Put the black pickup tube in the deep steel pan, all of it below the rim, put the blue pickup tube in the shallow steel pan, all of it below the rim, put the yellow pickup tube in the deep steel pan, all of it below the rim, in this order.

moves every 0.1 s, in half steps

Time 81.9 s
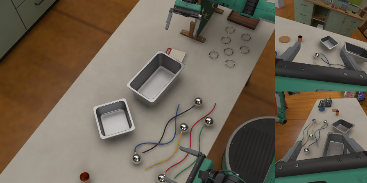C559 R524795500468540414406493532110e614828565 L508796354419531550550489586110e593862317

R503498502 L503498502
R503494502 L503492502
R503482499e498484499 L503482499e498484499
R503466499e498468499 L503466499e500468500
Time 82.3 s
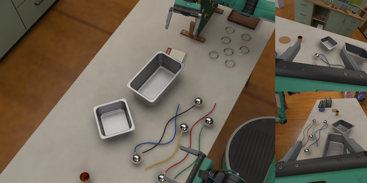C559 R524792500468540414406493532110e614827565 L508794354419531550550489586110e593861317

R504454500e498458499 L504454500e498456499
R504448500e497454498 L504448500e493452496
R503450502e497454498 L503448502e493452496
R502456501e498458499 L502454501e498456499
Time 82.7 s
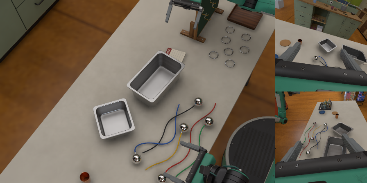C559 R524782500468540414406493532110e614817565 L508783354419531551550489586110e592851316

R502458501e498460499 L502456501e500458500
R503456502e498458499 L503456502e500458500
R504456500e498458499 L504456500e500458500
R504458500e498460499 L504458500e502460501
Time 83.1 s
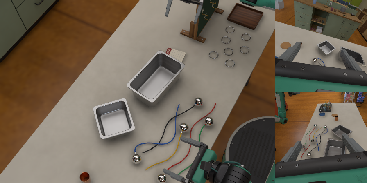C559 R524773500468540414406493532110e614808565 L508774354419531550550489586110e592842316

R504460500e499460497 L504458500e502460501
R503466502e501464498 L503466502e506466506
R503480502e501476498 L502480501e506478506
hold
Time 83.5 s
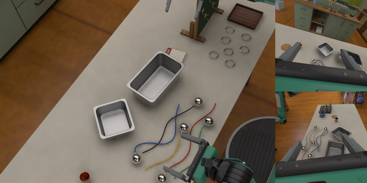C559 R524767500468540414406493532110e614801565 L508769354419531550550489586110e593835317

R502498501
hold
hold
hold
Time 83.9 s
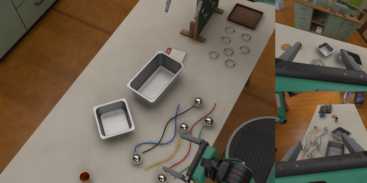C559 R524767500468540414406493532110e614801565 L508769354419531550550489586110e593835317

R509510494500502500500
R513526487501506498496
R517548480504510498500
R523564472505512496496
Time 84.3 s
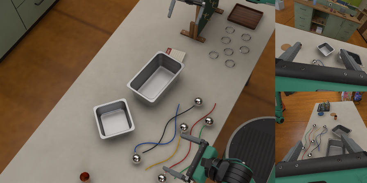C559 R526775497464542417407494537102e618805565 L508769354419531550550489586110e593835317

R527576465504514493500
R529582462504516493496
R529586462506518494500
R529588462506518494496
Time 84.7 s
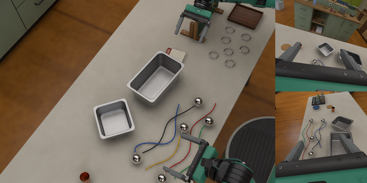C559 R532794488456547424413497548094e626814566 L508769354419531551550489586110e593835317

R529586462506516494500
R530586460506516494497
R530586460506516494500
R530586460506518494496e530548479
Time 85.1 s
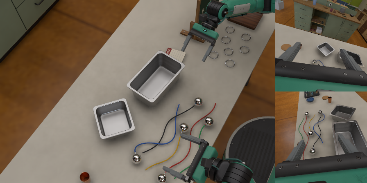C559 R537813479449553432419499559087e634822565 L508769354419531550550489586110e593835317

R529586462504518493500
R529586462504516493497
R529586462506516494500
R530586460506518494496
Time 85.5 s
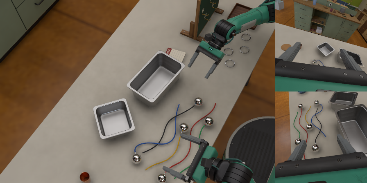C559 R543833470444558441427500569080e640833558 L508769354419531550550489586110e593835317

R530586460506518494500
R529586462507516493497
R527578465506516494500
R525568468503514495500
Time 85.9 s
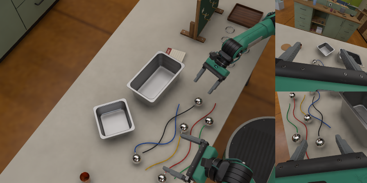C559 R548851462440563451437500577077e647844548 L508769354419531550550489586110e593835317

R521552478503510495500
R514536485502508497500
R506516494 L503496502
hold
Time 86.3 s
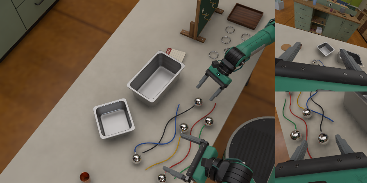C559 R550857459439565454440500580077e651848543 L508768354419531550550489586110e593835317

hold
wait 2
R504498500
R506496502
hold
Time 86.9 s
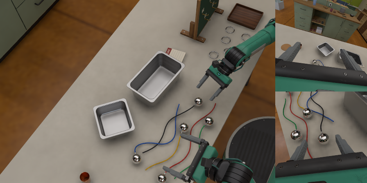C559 R551857459439565454440500580077e651848543 L508768354419531550550489586110e593835317

hold
hold
R497510498502500501496
R492522495502500501491
R488536490
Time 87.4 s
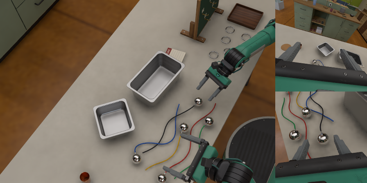C559 R550859459439565455440499580068e651849542 L508768354419531550550489586110e593835317

R484542488500500500497
R484542488
R483534489500500500497
R488528490
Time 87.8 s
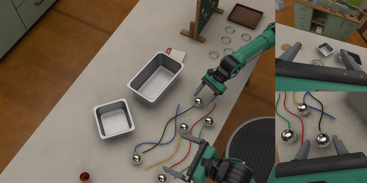C559 R546869456439565455440500580062e650851538 L508768354419531550550489586110e593835317

R491520492
R496512495
hold
hold
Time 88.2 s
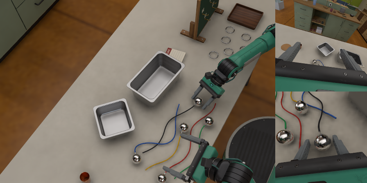C559 R544872455439565455440500580062e649851536 L508768354419531550550489586110e593835317

R502498501499500502472
R502498501
R502498501500500500500
hold
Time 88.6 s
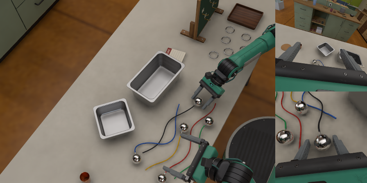C559 R544872455439565454440500580061e650851536 L508768354419531550550489586110e593835317

hold
hold
hold
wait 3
R502482501
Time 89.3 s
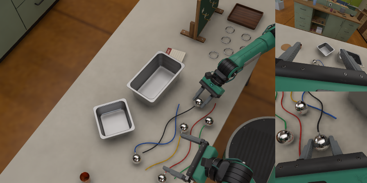C559 R544872455439565454440500580043e649851536 L508768354419531550550489586110e593835317

R502460501
R499434502
R498416503500502500500
R498400503500508500500
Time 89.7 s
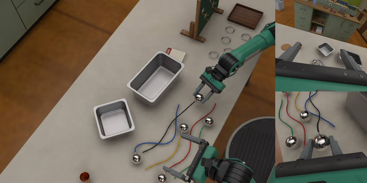C559 R543859455439565455440500580043e645850537 L508768354419531550550489586110e593835317

R497392505500512500500e455484493
R496390507500516500500e449482487
R494390506500520500500e443482478
R494390506500522500500
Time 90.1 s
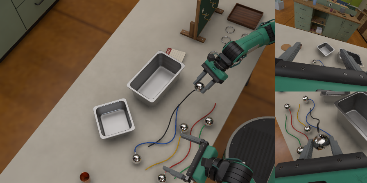C559 R542836456434565462450500587043e635846534 L508768354419531550550489586110e593835317

R497390505500522500500
R496390507499522502500
R496392507500522500500e416448482
R492392509500522500500e402414513
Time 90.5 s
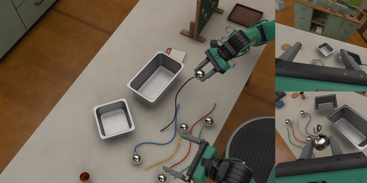C559 R541812457429565473465500594043e619838529 L508768354419531550550489586110e593834317

R486392510502522501500e398386535
R480394513500522500500e405368537
R474394514500522500500e416358535
R468398517500522500500e430352532
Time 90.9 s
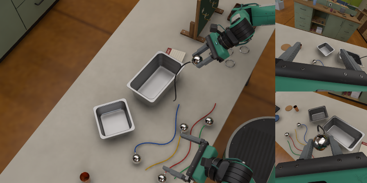C559 R536790460425565486482500598043e598811537 L508768354419531550550489586110e593834317

R458402521500522500500e446350530 L504498500
R452412524500522500500e464354531
R448424526499520502500e480366528
R448440526499518502500e489392517
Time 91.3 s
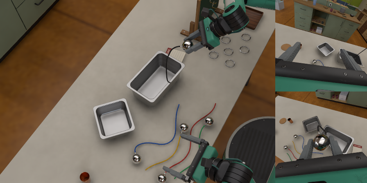C559 R525771464424565499498500600043e590780543 L508769354419531550550489586110e593835317

R449452524500514500500e492432502
R456462522500512500500
R463470517499510502500
R475478513501508503500
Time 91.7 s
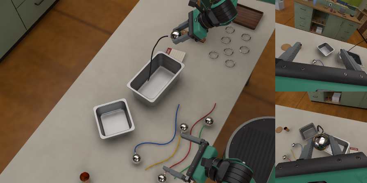C559 R515763469424565506508500600043e588769542 L508769354419531550550489586110e593835317

R485482509
R494488506500502500500
hold
hold
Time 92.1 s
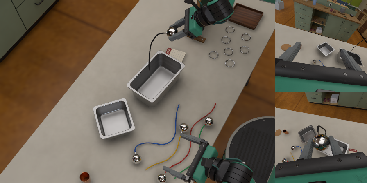C559 R512760470424565508510500599043e587767541 L508769354419531550550489586110e593835317

hold
hold
hold
hold
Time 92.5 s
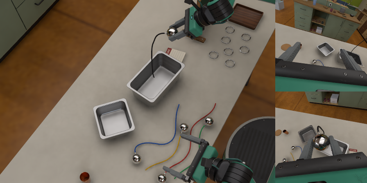C559 R512760470424565508510500599043e587767541 L508769354419531550550489586110e593835317

R504500500
hold
R503498502
hold
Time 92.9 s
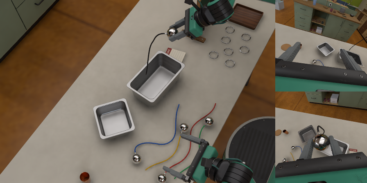C559 R512761470424565508510500599043e587767541 L508769354419531550550489586110e593835317

hold
hold
hold
hold
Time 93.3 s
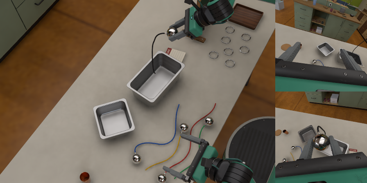C559 R512760470424565508510500599043e587767541 L508769354419531550550489586110e593835317

hold
hold
hold
hold
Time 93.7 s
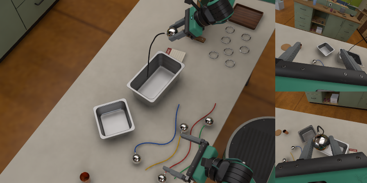C559 R512760470424565508510500599043e587767541 L508769354419531550550489586110e593835317

hold
hold
hold
hold
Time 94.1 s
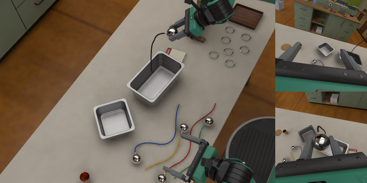C559 R512760470424565508510500599043e587767541 L508769354419531550550489586110e593835317

hold
hold
hold
hold
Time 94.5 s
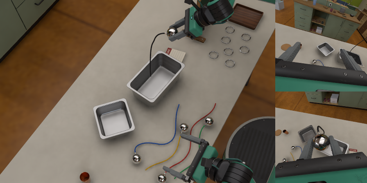C559 R512760470424565508510500599043e587767541 L508769354419531550550489586110e593835317

hold
hold
hold
hold
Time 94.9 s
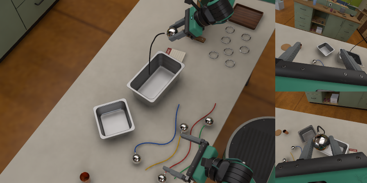C559 R512760470424565508510500599043e587767541 L508769354419531550550489586110e593835317

hold
hold
hold
hold
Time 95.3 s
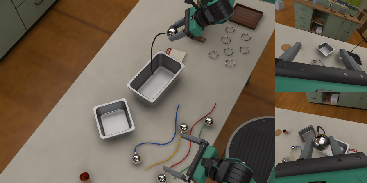C559 R512760470424565508510500599043e587767541 L508769354419531550550489586110e593835317

hold
hold
hold
hold
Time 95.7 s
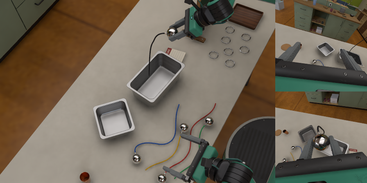C559 R512760470424565508510500599043e587767541 L508769354419531550550489586110e593835317

hold
hold
hold
hold
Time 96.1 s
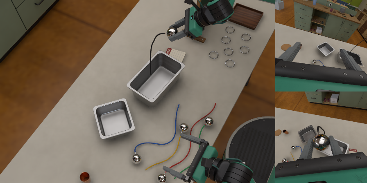C559 R512760470424565508510500599043e587767541 L508769354419531550550489586110e593835317

R504524498
R505552496500502500500
R502574497
R502586497500502500500
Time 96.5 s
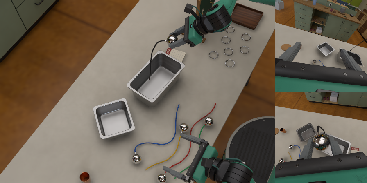C559 R512773469424565509511500599043e588773542 L508769354419531550550489586110e593835317

R507598497500504500500
R509602501500504500500
R510602506498504499500
R512604510499506497500
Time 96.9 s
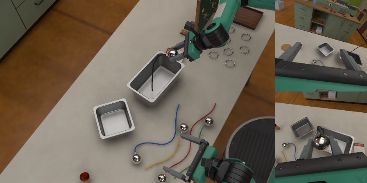C559 R513796470425565511515500599043e591786543 L508769354419531550550489586110e593835317

R515602517499510494500
R515600521498512492500e515524514
R504600519498516489500e507516504
R493602515496518483500e501530484
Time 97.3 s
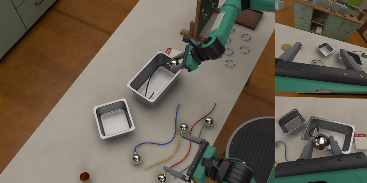C559 R514818474431571518525500597043e595794545 L508768354419531550550489586110e593835317

R481600514495518478500
R472594522493520474500
R468584539489520472500
R467574552488520471500
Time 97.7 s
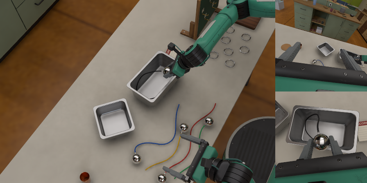C559 R508839480450584521539500592043e594801540 L508769354419531550550489586110e593835317

R460568560487520473500
R453566555487518475500
R458570544490514479500
R469574535492510486500
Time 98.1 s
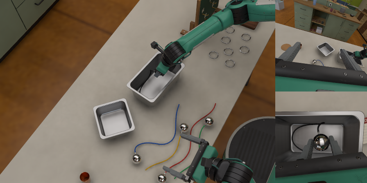C559 R498854491469593518550500587043e593803534 L508769354419531550550489586110e593835317

R481570526495508492500
R492562521498506496500
R500550514498502499500
R504538509
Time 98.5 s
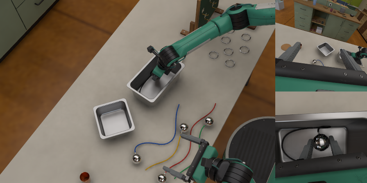C559 R496867495473595517553500585043e593808530 L508769354419531550550489586110e593835317

R503524507
R502518504
R502514504500502500500
R502512504
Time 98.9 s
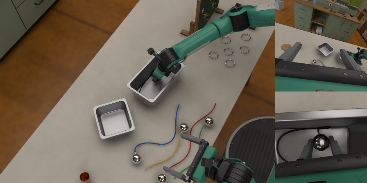C559 R496872495473595518554500584043e593809529 L508769354419531550550489586110e593835317

R502506504
hold
hold
R502498501
hold
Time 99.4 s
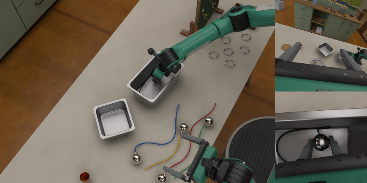C559 R496872495473595518554500584043e594810529 L508769354419531550550489586110e593835317

hold
hold
R502498501499500502515
hold
R503498502500500500500
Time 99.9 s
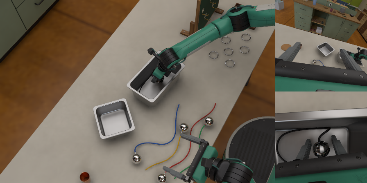C559 R496872496472595517554500584058e594810529 L508769354419531550550489586110e593835317

hold
hold
R502486501
R503470502
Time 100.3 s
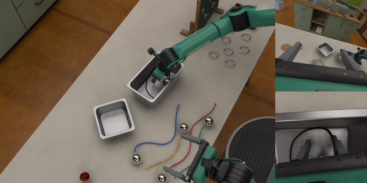C559 R496871496473595517554500584058e594809529 L508769354419531550550489586110e593835317

R503442502
R503418502
R506400499502498501500
R510394495502496504506
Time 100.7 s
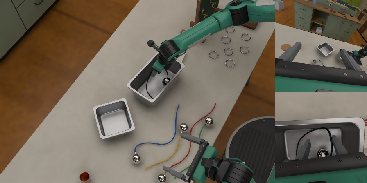C559 R497855496472594518553500585058e592803534 L508769354419531550550489586110e593835317

R525406487506492513500
R540426478509486523505
R550444473512480526500
R553454469512478529505
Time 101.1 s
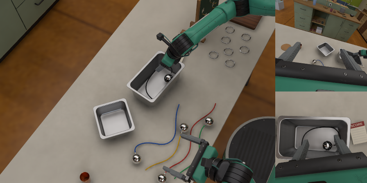C559 R504838491457588520544501590069e595799543 L508769354419531551550489586110e593835317

R550462470512480526500
R546466472511482524500
R534472479509486520500
R526480486506492513500
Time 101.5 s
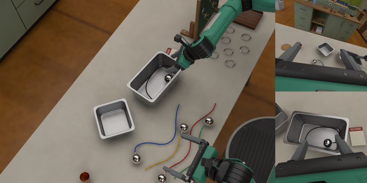C559 R513831485439577520532500595074e600799549 L508769354419531551550489586110e593835317

R516488494503496507500
R508494498501498503503
R502498501
hold
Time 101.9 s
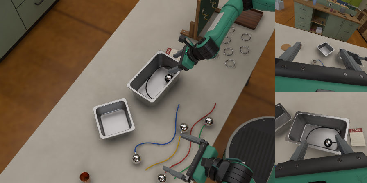C559 R514829484436574520530500595077e600799550 L508769354419531550550489586110e593835317

hold
hold
L498512506498500499500
L493530512497502498495
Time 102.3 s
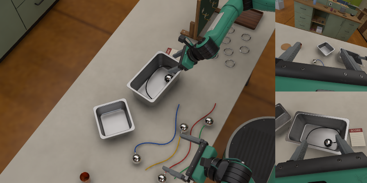C559 R514829484436574520530500595077e600799550 L507771355420532550550490586110e593835317

L484554518495504497500
L475572524493504496496
L472586529493506493500
L471592531491506492496
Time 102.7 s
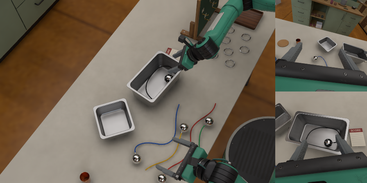C559 R514829484436574520530500595077e600799550 L501788360423538552553492584097e598840321

L468596532490506494500
L468594532490506494495
L468594532491506492500
L471594531493506493497
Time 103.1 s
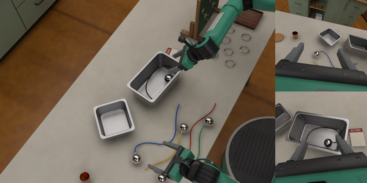C559 R514829484436574520530500595077e600799550 L493809367428546552557495582089e603844324

L471596531492506495500e502516523
L468596532490504494496e498514522
L468594532491504492500e490510520
L468594532491506492496e488508519
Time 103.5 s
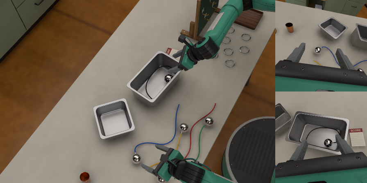C559 R514829484436574520530500595077e600799550 L486830374433553552560497580081e603847329

L469592530491506492500e484508521
L469592530490506494497e482508522
L472588529492506495500
L474576526492504495500
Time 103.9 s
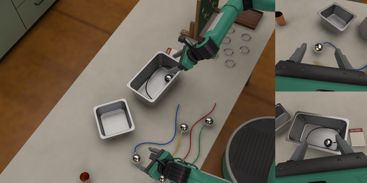C559 R514830484436574520530500595077e600799550 L479851381438560551563500577078e600849333

L481556519493502496500
L488536511497502498500
L497516505
L501504503500500500497
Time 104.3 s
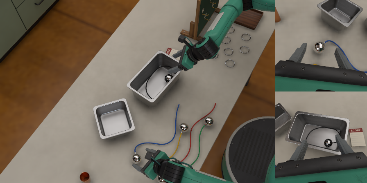C559 R514829484436574520530500595077e600799550 L476858383440562550564500577077e597849335

L503498502500500500497
hold
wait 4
L504494500
hold
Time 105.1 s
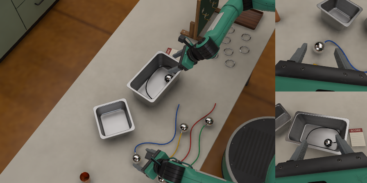C559 R514829484436574520530500595077e600799550 L476858383440562550564500577075e597849335

hold
hold
L498508503
L490520508500500500493
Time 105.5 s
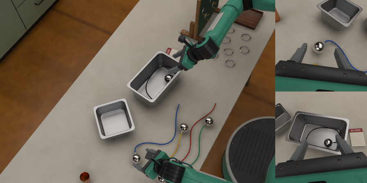C559 R514829484436574520530500595077e600799550 L476858383440562550564500577075e597849335

L485534512
L483542515500500500497e487510527
L482540517
L483534515500500500497
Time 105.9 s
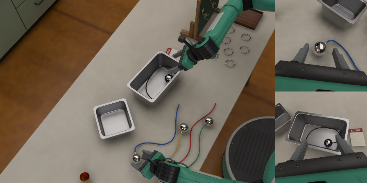C559 R514829484436574520530500595077e600799550 L472867386440562551565500576065e595851340

L486526515
L490520512
L494510506
hold
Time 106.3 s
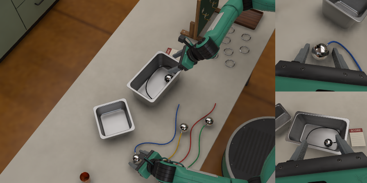C559 R514830484436574520530500595077e600799550 L469872388440562551565500576062e593851342

hold
L503496499499498502472
hold
L503498502500500500500
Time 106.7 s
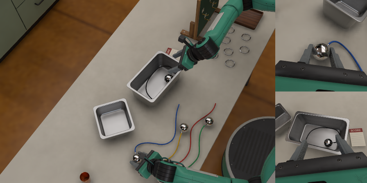C559 R514829484436574520530500595077e600799550 L469872388439562550564500577044e594851342

hold
hold
hold
L502480501
L502460501
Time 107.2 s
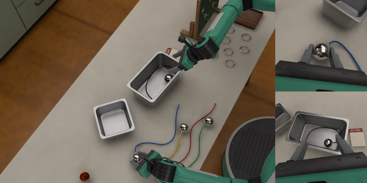C559 R514830484436574520530500595077e600799550 L469871388440562550564500577043e593851342

L501436503
L500416504e473488495
L500400504500498500500e467486496
L498394503500496500500e461482494
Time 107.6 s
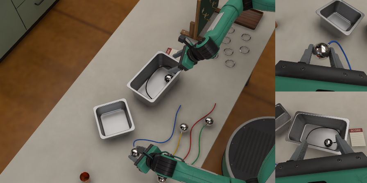C559 R514830484436574520530500595077e600799550 L469854389439562550563500577043e589849340

L497392505500494500500e456478495
L498392506498492499500e453478499
L500392504498492499500e450474501
L500392504500492500500
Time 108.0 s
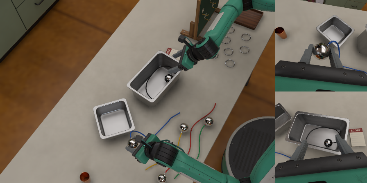C559 R514829484436574520530500595077e600799550 L468831390437563546559500581043e580844339

L498390503500492500500
L498392506500492500500
L496392507500490500500e434460510
L494394510500490500500e432456518
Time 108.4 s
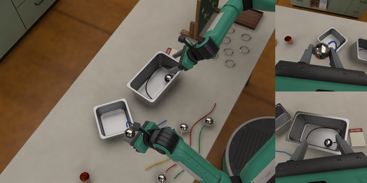C559 R514830484436574520530500595077e600799550 L467808390434563541553500585043e567836340

L490394515498492499500e428448521
L490394520498492499500e426442524
L486396526500490500500e426440531
L478400535500490500500e426434534
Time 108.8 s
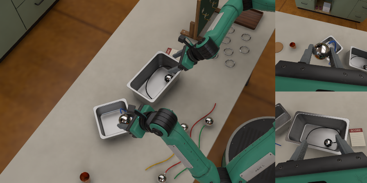C559 R514830484436574520530500595077e600799550 L464786395432564536547500588043e551824345

L471406546500490500500e431420523
L468414553500490500500e437418524
L466426557502490501500e446420525
L464442560502492501500e455436538
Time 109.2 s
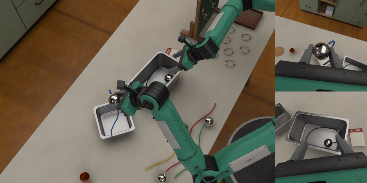C559 R514829484436574520530500595077e600799550 L456768405430564531540500592043e538806350

L464454557499494502500e462446542
L467466555499496502500e470450533
L476472546502496501500e477460528
L481478538502496501500
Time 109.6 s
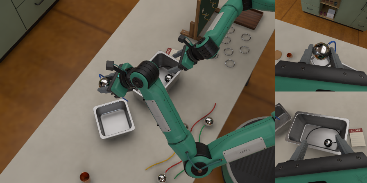C559 R514829484436574520530500595077e600799550 L449760416428564527536500593043e531795357

L486484529
L491488522499498502500
L495492511
hold
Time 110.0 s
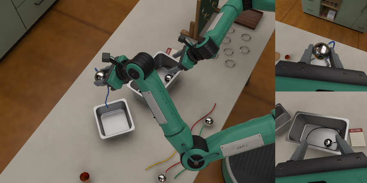C559 R514830484436574520530500595077e600799550 L446758421428564526534501594043e529792362

L504498500
hold
hold
hold
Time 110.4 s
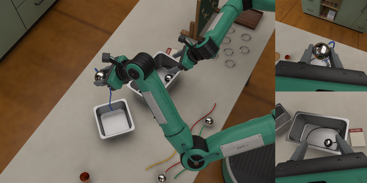C559 R514829484436574520530500595077e600799550 L446758421428564526534500594043e529792362

hold
hold
hold
hold
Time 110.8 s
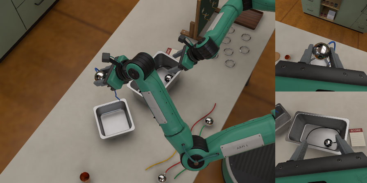C559 R514829484436574520530500595077e600799550 L446758421428564526534500594043e529792362

hold
hold
hold
hold
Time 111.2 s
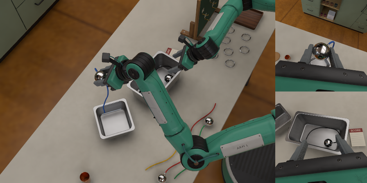C559 R514829484436574520530500595077e600799550 L446758421428564526534500594043e529792362

hold
hold
hold
hold
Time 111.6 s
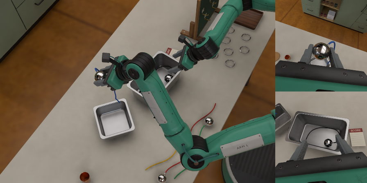C559 R514829484436574520530500595077e600799550 L446758421428564526534500594043e529792362

hold
hold
hold
hold
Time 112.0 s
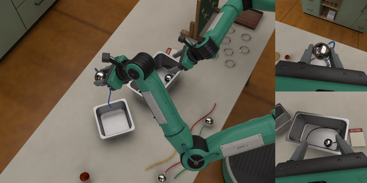C559 R514829484436574520530500595077e600799550 L446758421428564526534500594043e529792362

hold
hold
hold
hold
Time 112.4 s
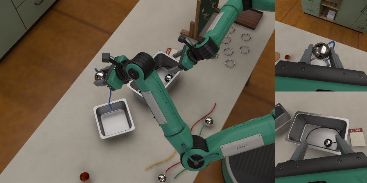C559 R514829484436574520530500595077e600799550 L446758421428564526534500594043e529792362

L495518508500498500500
L485540516501496498500
L475562520500496500500
L472574518500496500500
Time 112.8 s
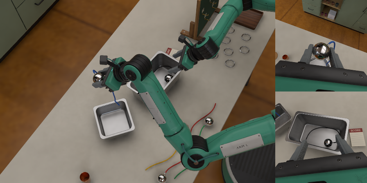C559 R514829484436574520530500595077e600799550 L442766424427564525532500595043e530796363

L470586507500494500500
L468590494500492500500e517544504
L472590477500494500500
L478588464499494497500
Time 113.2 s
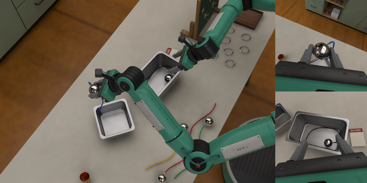C559 R514830484436574520530500595077e600799550 L435786423427565521528500596043e533805362

L486582448499494497500
L498578440499496497500
L515574436498496496500
L530570438497496493500
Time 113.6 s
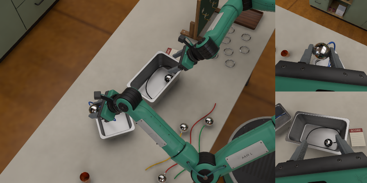C559 R514829484436574520530500595077e600799550 L433804410428567518524500597043e540812352

L547570452498496492500
L563570471498496492500e545540460
L574568492498496492500e543540473
R503498502 L575568509498496489500e537536483
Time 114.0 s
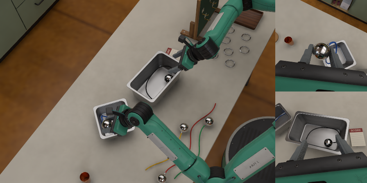C559 R514829484436574520530500595077e600799550 L445820403431571515522500598043e550820342

L564572526497498486500e525532502
L548576540496498483500
L519576552496498481500
L490572560496498481500
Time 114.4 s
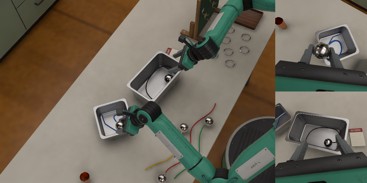C559 R515829484436574520530500595077e600799550 L455836410440579512520500598043e553826345

L470568566496498481500e461494577
L460562567497498482500e452478579
L457556568497498482500e449466581
L460554567497498482500e450460587
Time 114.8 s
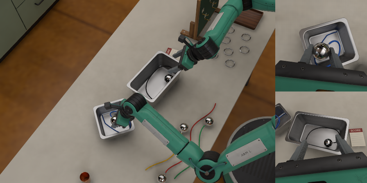C559 R514830484436574520530500595077e600799550 L446851425452587509518500598043e544822362

L467554560496498483500e461468587
L476556549497498486500e471472579
L487554532499498490500e479476555
L491548514500498496500
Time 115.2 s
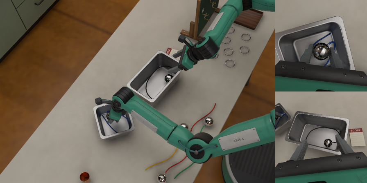C559 R514830484436574520530500595077e600799550 L441864435462592506517500599043e537816377

L497538501499500497500
R503498499 L499528497
L499518497500500500500
L502512497
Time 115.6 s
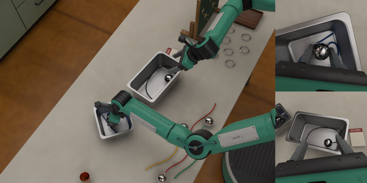C559 R514829484436574520530500595077e600799550 L439872435464593506517500599043e537816380

L503504499
hold
hold
hold
L503500499500500500515
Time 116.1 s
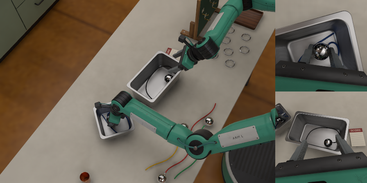C559 R515829484436574520530500595077e600799550 L439872435464593506517500599043e538817380

hold
hold
hold
L503488499
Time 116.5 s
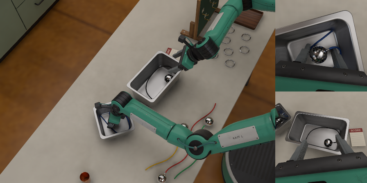C559 R514830484436574520530500595077e600799550 L439873435464593506517500599058e538817380

L503474499
L503452499
L502428501
L504414490501500503503
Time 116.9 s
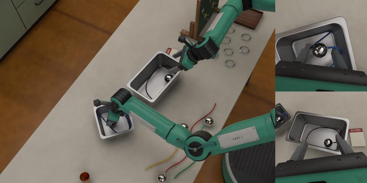C559 R514830484436574520530500595077e600799550 L439863435463593506516500599058e536814377

L508410469501502506500
L512420444502504511506
L514436426504506517500
L516448415504508519504e529508405
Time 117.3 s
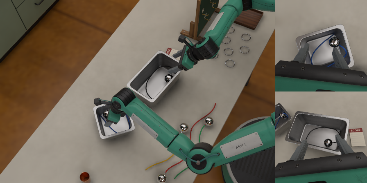C559 R514830484436574520530500595077e600799550 L441847424456589509519500598064e538813361

L515448413504508519500
L517448414504506519504
L517446414504506519500
L516450418505506518503
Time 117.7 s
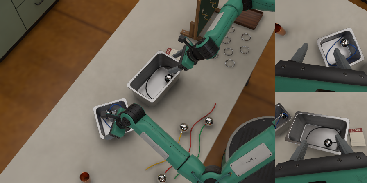C559 R514830484436574520530500595077e600799550 L444836405444582514524500597072e546812339

L513454423504506517500
L512462436503506514500
L509472456502504511500
L506482475
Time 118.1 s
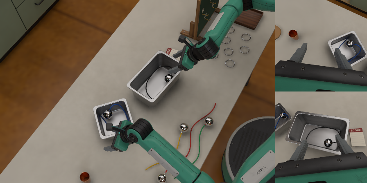C559 R515829484436574520530500595077e600799550 L446828391436575519528500596075e553807325

hold
hold
hold
hold
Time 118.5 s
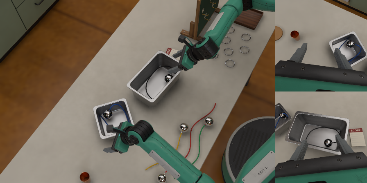C559 R514830484436574520530500595077e600799550 L446827390436574519528500596075e553807324

L502504511499506502500
L501512524497512501497
L499522542494520498500
L499526558493528500497
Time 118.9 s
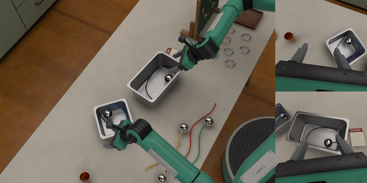C559 R514829484436574520530500595077e600799550 L445831396439575524539503592069e552808326

L499534566491534499500
L498536570491536499497
L499538573491536499500
L499538573491536499497
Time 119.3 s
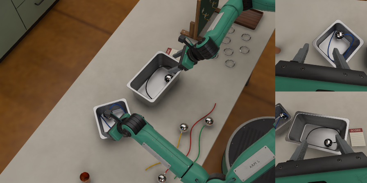C559 R514830484436574520530500595077e600799550 L445840411447578534562508578063e548811335

L499538573491536499500
L499538573491536499496
L498538570491538499500
L498538567491536499500
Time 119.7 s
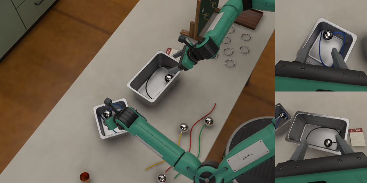C559 R514830484436574520530500595077e600799550 L443849427459581541581512557059e542812347

L497538560493534500500
L497538550493530500497
L496530533494522498500
L497522519496514500500
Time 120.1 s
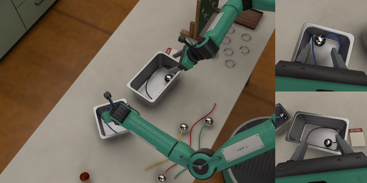C559 R514830484436574520530500595077e600799550 L442857436468584544591514539056e538813359

L498510506
L502500501500502500500
hold
hold
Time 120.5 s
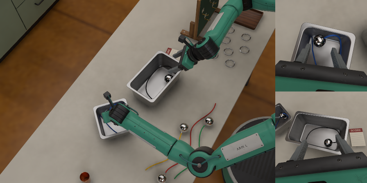C559 R514829484436574520530500595077e600799550 L442858436469584545592514537056e538812361

L497510505
L490522512
L487532518
L484538521
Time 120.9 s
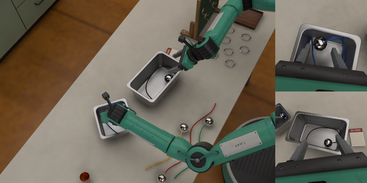C559 R514830484436574520530500595077e600799550 L439864439469584545592513537056e537813366

L487536520
L491528518
L493524515
L494520513
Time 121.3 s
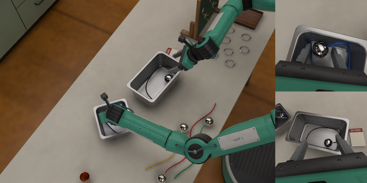C559 R514830484436574520530500595077e600799550 L436871443469584545592513537056e536813374

L497510508
hold
hold
L504496498499500502478
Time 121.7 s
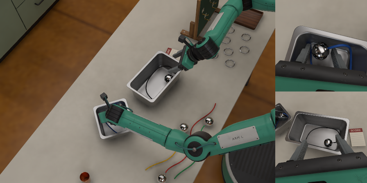C559 R514830484436574520530500595077e600799550 L436872443469584545592514537056e536813377

hold
hold
L503498502
hold
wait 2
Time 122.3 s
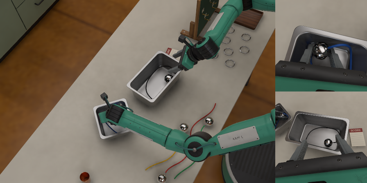C559 R514829484436574520530500595077e600799550 L436872443469584545592514537043e536813376

L505496496497498498500
L507496493490496496500
L510494488484494495500
L512492484479492492500
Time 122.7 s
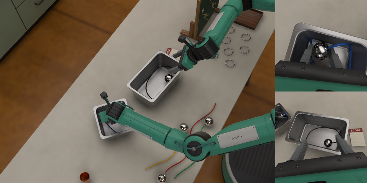C559 R514830484436574520530500595077e600799550 L437872441470588536591515539043e535812376

L515494481476490489500
L517496480473490487500
L517496477470490488500
L518498476470490488500
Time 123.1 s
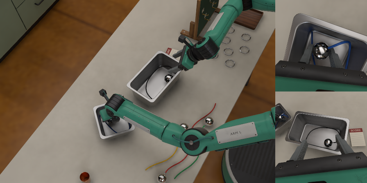C559 R514830484436574520530500595077e600799550 L440871436476596515589515543043e533808379

L515500476473490490500
L515500481477490492500
L511500486483492494500
L509500489489496495500
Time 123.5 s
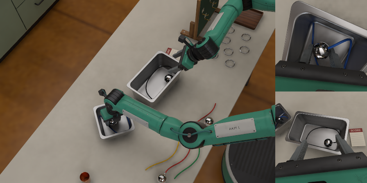C559 R514829484436574520530500595077e600799550 L442872432481598499587517547043e531805384

L508498495492498497500
hold
hold
hold
L503498499500500500515
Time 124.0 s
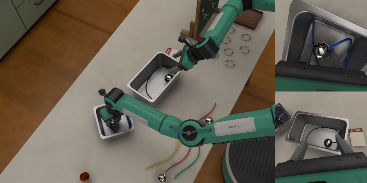C559 R514830484436574520530500595077e600799550 L442872432482598496587518547043e531804386

hold
hold
hold
L504488500
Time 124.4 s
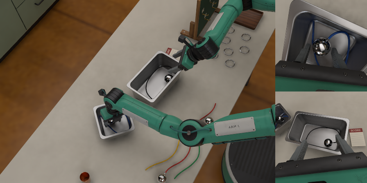C559 R514830484436574520530500595077e600799550 L442872432482598496587518547058e531804386

L507474500
L509452501e498496489
L511430502502500501500
L511418490506498502503
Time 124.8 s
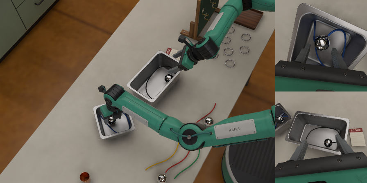C559 R514830484436574520530500595077e600799550 L443863432482598497587518547058e530803381

L511416471515492507500
L511428453521486511500
L509444442525484513500
L507456440527484513505
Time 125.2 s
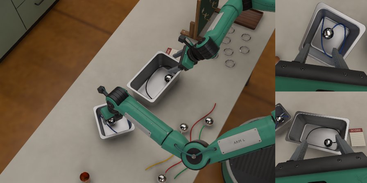C559 R515829484436574520530500595077e600799550 L445848423474596508581517556061e533803361

L504460441529482514500
L504458441528482515503
L507458440528482515500
L505458439529484514504
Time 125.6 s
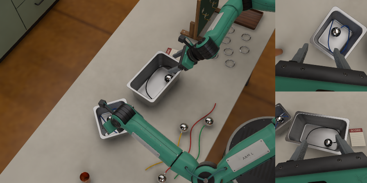C559 R514830484436574520530500595077e600799550 L445840410462589524571512569069e540804341

L505456439529484514500e543506432
L506458442526484514500
L505464447523484512500
L503470457520488510503
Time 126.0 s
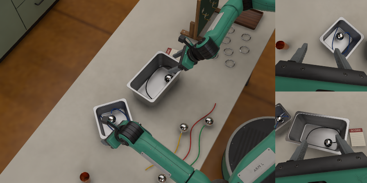C559 R514829484436574520530500595077e600799550 L446831397450579536561503579073e550804326

L502476471514492509500
L504484483507494504500
hold
hold
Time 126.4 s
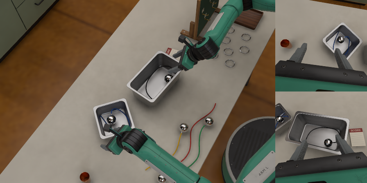C559 R514830484436574520530500595077e600799550 L446828393445574538558500582076e553803322

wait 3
L503498499
hold
L503498499
hold
hold
R506504487500494500500
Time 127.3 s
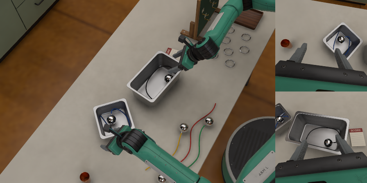C559 R514830484436574520530500595077e600799550 L446828393445574538558500582076e553803321

R510510473500488500500
R516518453500482500500
R521526437500476500500
R525534423500470500500
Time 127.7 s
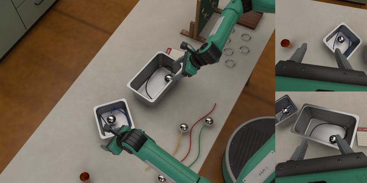C559 R517834475434574512517500598077e600801548 L446828393445574538558500582076e553803321

R527536416500468500500
R528536411500466500500
R530538412500466500500
R529538414500466500500 L503498502
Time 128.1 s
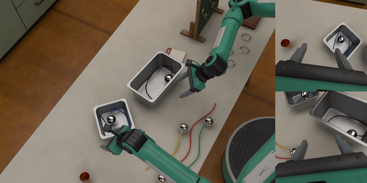C559 R522842456434575496493499600077e598806542 L446828393445574538558500582076e553803321

R529538414498466499500
R530538412498464499500
R530536415500466500500
R529534421500468500500e486506465
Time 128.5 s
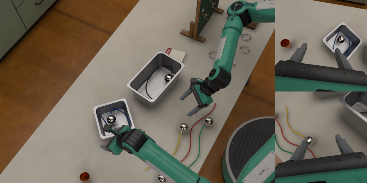C559 R527851437437575479468499595077e596810534 L446829393445574538558500582076e553803322

R526528433500472500500
R519520451500480500500
R514514466498486499500
R508504484
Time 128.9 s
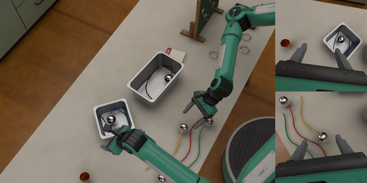C559 R531856425442575469453500588077e594811529 L446829393445574538558500582076e553803322

hold
hold
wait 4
R501498503
hold
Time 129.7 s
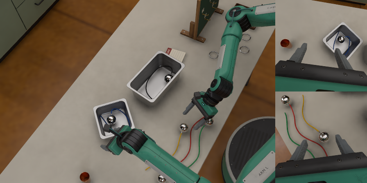C559 R531856424442575468452500588077e594811529 L446829393445574538558500582076e553803322

hold
hold
R498510499500500500496
R494524498500500500491
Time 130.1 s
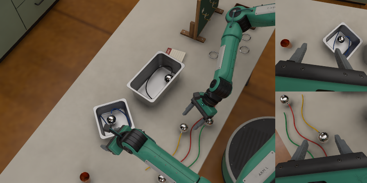C559 R530858424442575469452500588068e594811529 L446829393445574538558500582076e553803322

R489538498
R486546496500500500496
R484546495
R485538493
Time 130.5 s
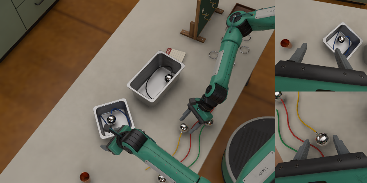C559 R526868423442575469452500588064e596815525 L446829393445574538558500582076e553803322

R487530494
R492524495e498504485
R497512498
R500502500500500500497
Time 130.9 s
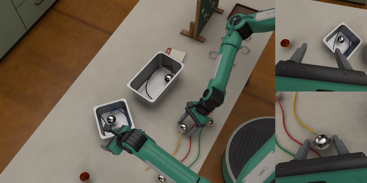C559 R524873422442575469452500588064e596817522 L446829393445574538558500582076e553803322

hold
R502498501500500500473
hold
hold
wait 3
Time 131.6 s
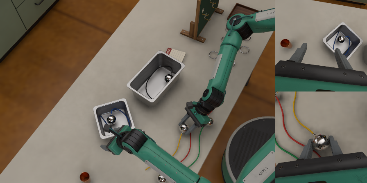C559 R524873422442576469452500588043e595817522 L446829393445574538558500582076e553803322

R503480502
R502460504
R502434508
R501414510499502502500
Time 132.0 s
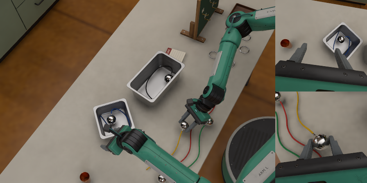C559 R524865423442575469452500588043e594813524 L446829393445574538558500582076e553803322

R500398512501504503500e479452518
R501392513501508503500e477446514
R500388514500512504500e479448510
R500390514498514503500e481452504
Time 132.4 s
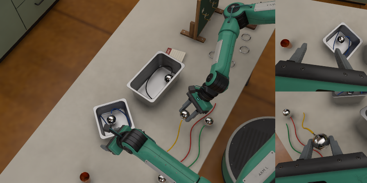C559 R524842426439574472458499591043e590803528 L446829393445574538558500582076e553803322

R498390515498514503500
R498390518500514504500
R498392529500516504500
R498396541500518504500
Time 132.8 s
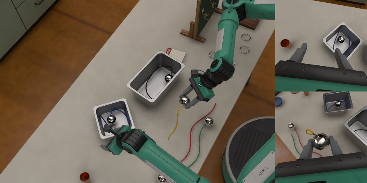C559 R523819430434572478468499595043e587793530 L446829393445574538558500582076e553803322

R496406559498518506500
R493416574498518506500
R494430588500518504500
R493442597500518504500e522470559
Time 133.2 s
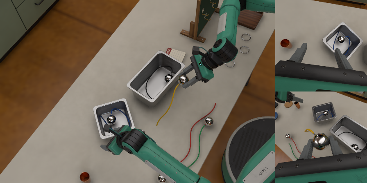C559 R522801445429569487481499598043e588784538 L446829393445574538558500582076e553803322

R491456603498518506500e531478567
R492464606498516506500
R493474604500514504500
R493480600501514503500
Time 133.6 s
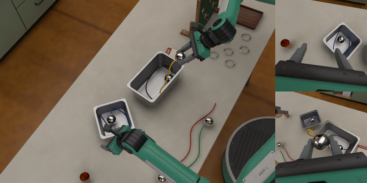C559 R520793468425566495493499600043e596781553 L446829393445574538558500582076e553803321

R494484588501512503500
R496488578500510504500
R497490564500510504500
R497492553499508502500
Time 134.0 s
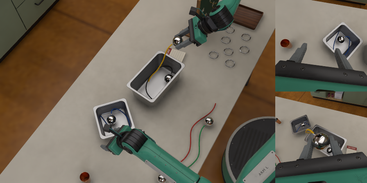C559 R519790485424565501501500600043e604781562 L446829393445574538558500582076e553803321

R500494538500506500500
R502496527
R502496515
hold
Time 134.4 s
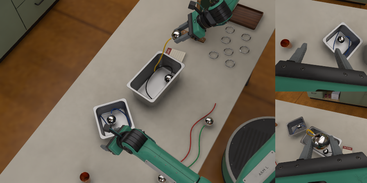C559 R518790491424565503503500600043e607780565 L446829393445574538558500582076e553803321

hold
hold
hold
hold
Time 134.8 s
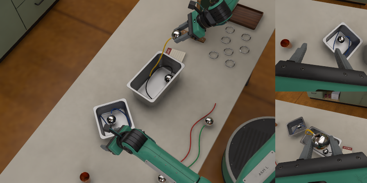C559 R518790491424565503503500600043e607780565 L446829393445574538558500582076e553803321

R504498500
hold
hold
hold
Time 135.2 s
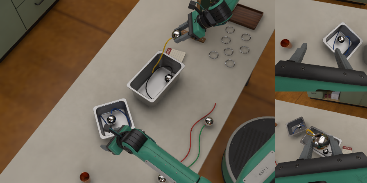C559 R518790491424565503503500600043e607780565 L446829393445574538558500582076e553803321

hold
hold
hold
hold
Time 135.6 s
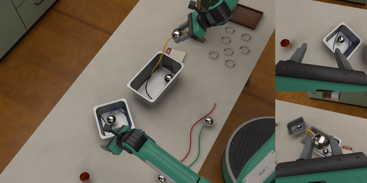C559 R518790491424565503503500600043e607780565 L446829393445574538558500582076e553803321

hold
hold
hold
hold
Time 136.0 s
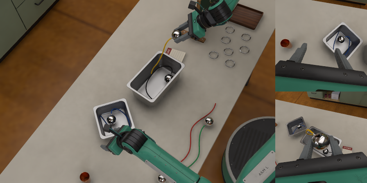C559 R518790491424565503503500600043e607780565 L446829393445574538558500582076e553803321

hold
hold
hold
hold
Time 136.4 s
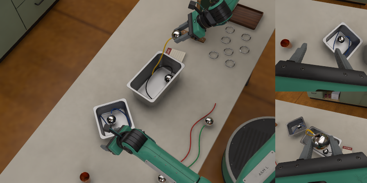C559 R518790491424565503503500600043e607780565 L446829393445574538558500582076e553803321

hold
hold
hold
hold
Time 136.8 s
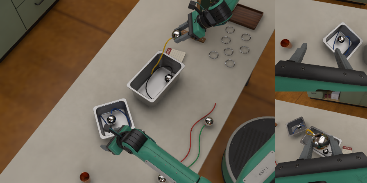C559 R518790491424565503503500600043e607780565 L446829393445574538558500582076e553803321

R502520504499502502500
R500544507
R499564513500504500500e512532503
R498578515500504500500e515538502
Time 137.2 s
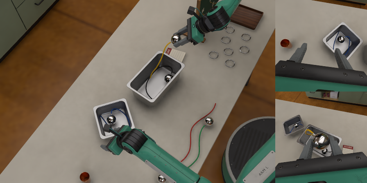C559 R518800493424564505506500600043e609785566 L446829393445574538558500582076e553803321

R499588516500506500500e518544502
R503594518499508497500
R503596521500510493500
R503596521498514489500
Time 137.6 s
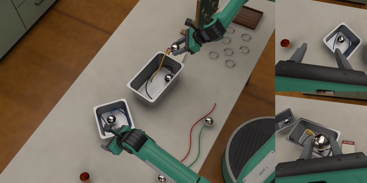C559 R517821497427567509512500599043e612795566 L446829393445574538558500582076e553803321

R495592508497518482500
R483584494496520476500
R470570481495518471500
R462560474493514470500
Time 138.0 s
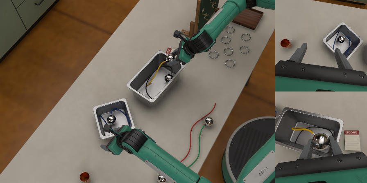C559 R512839495443580515526500597043e607802557 L446829393445574538558500582076e553803321

R453550473492512469500
R448544474492512469500
R443544478491512473500
R440552483492510476500
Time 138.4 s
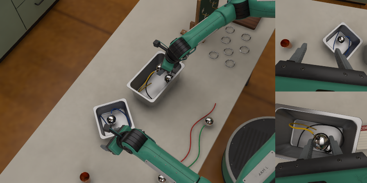C559 R499850490464592514534500594043e595802540 L446829393445574538558500582076e553803321

R450560489493508481500
R464562494495506490500
R478560498
R486552500498500499500
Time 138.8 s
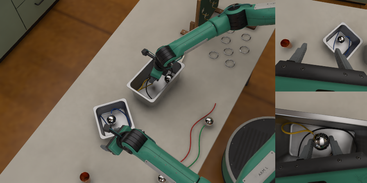C559 R492864488472595512538500593043e590804526 L446829393445574538558500582076e553803321

R493540500500500500500
R496528500
R498520499
R500514500
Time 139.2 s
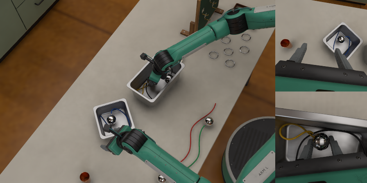C559 R490870488472595512538500593043e589806522 L446829393445574538558500582076e553803321

R501512503
R501510503
R502506501
hold
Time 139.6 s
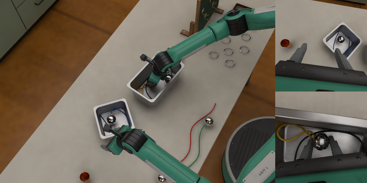C559 R490872488472595512538499593043e589806521 L446829393445574538558500582076e553803321

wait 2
R503500499500502500515
hold
R502498501
hold
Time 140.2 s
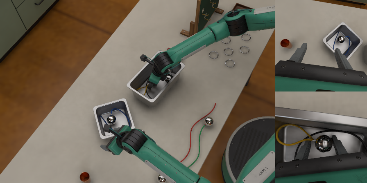C559 R490873488472595512539499592058e589807520 L446829393445574538558500582076e553803321

R502488501
R503474499
R503454499
R503436502
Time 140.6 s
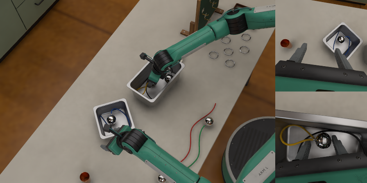C559 R490868488472595512539499592058e589805522 L446829393445574538558500582076e553803321

R503418502
R503406502
R513404501500496504504
R531408503501490513500
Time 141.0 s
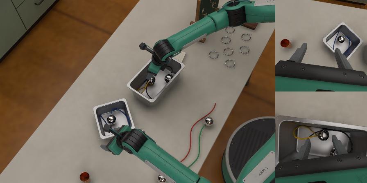C559 R490849488470595512537500593061e588797528 L446829393445574538558500582076e553803321

R546420506506486520505
R556434505507484526500
R562444504506484528505
R563446502506482528500
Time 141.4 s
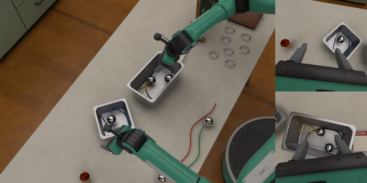C559 R501834489452587512527501596071e596796545 L446828393445574538558500582076e553803321

R558448501507482526503
R553454503507484523500
R543462503504488519500
R532472501503492514500
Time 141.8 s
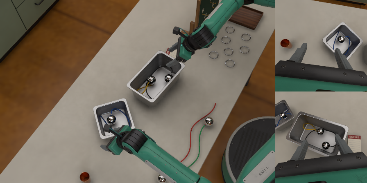C559 R512824489437577510515500599074e603795556 L446829393445574538558500582076e553803321

R519484500502494508500
hold
R504498500500500500503
hold
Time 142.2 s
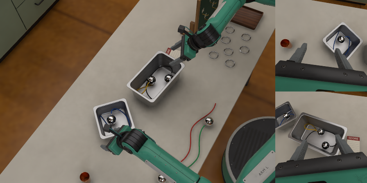C559 R514822489434574509513500599077e605795558 L446829393445574538558500582076e553803321

L503496499502500501500
R502498501
hold
L503498502
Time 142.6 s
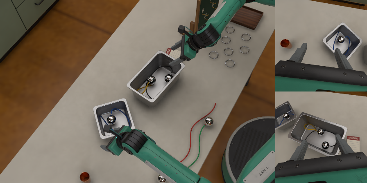C559 R514822489434574509513500599077e605795558 L446828393445574539558500582076e553803321

hold
hold
hold
hold
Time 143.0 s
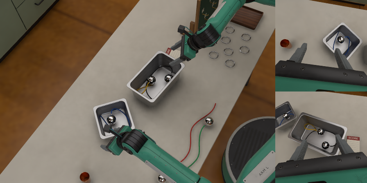C559 R514822489434574509513500599077e605795558 L446829393445574539558500582076e553803321

hold
hold
hold
hold
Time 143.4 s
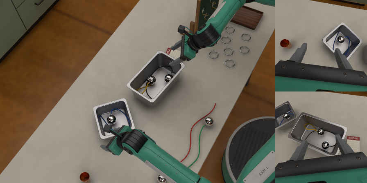C559 R514822489434574509513500599077e605795558 L446829393445574539558500582076e553803321

done
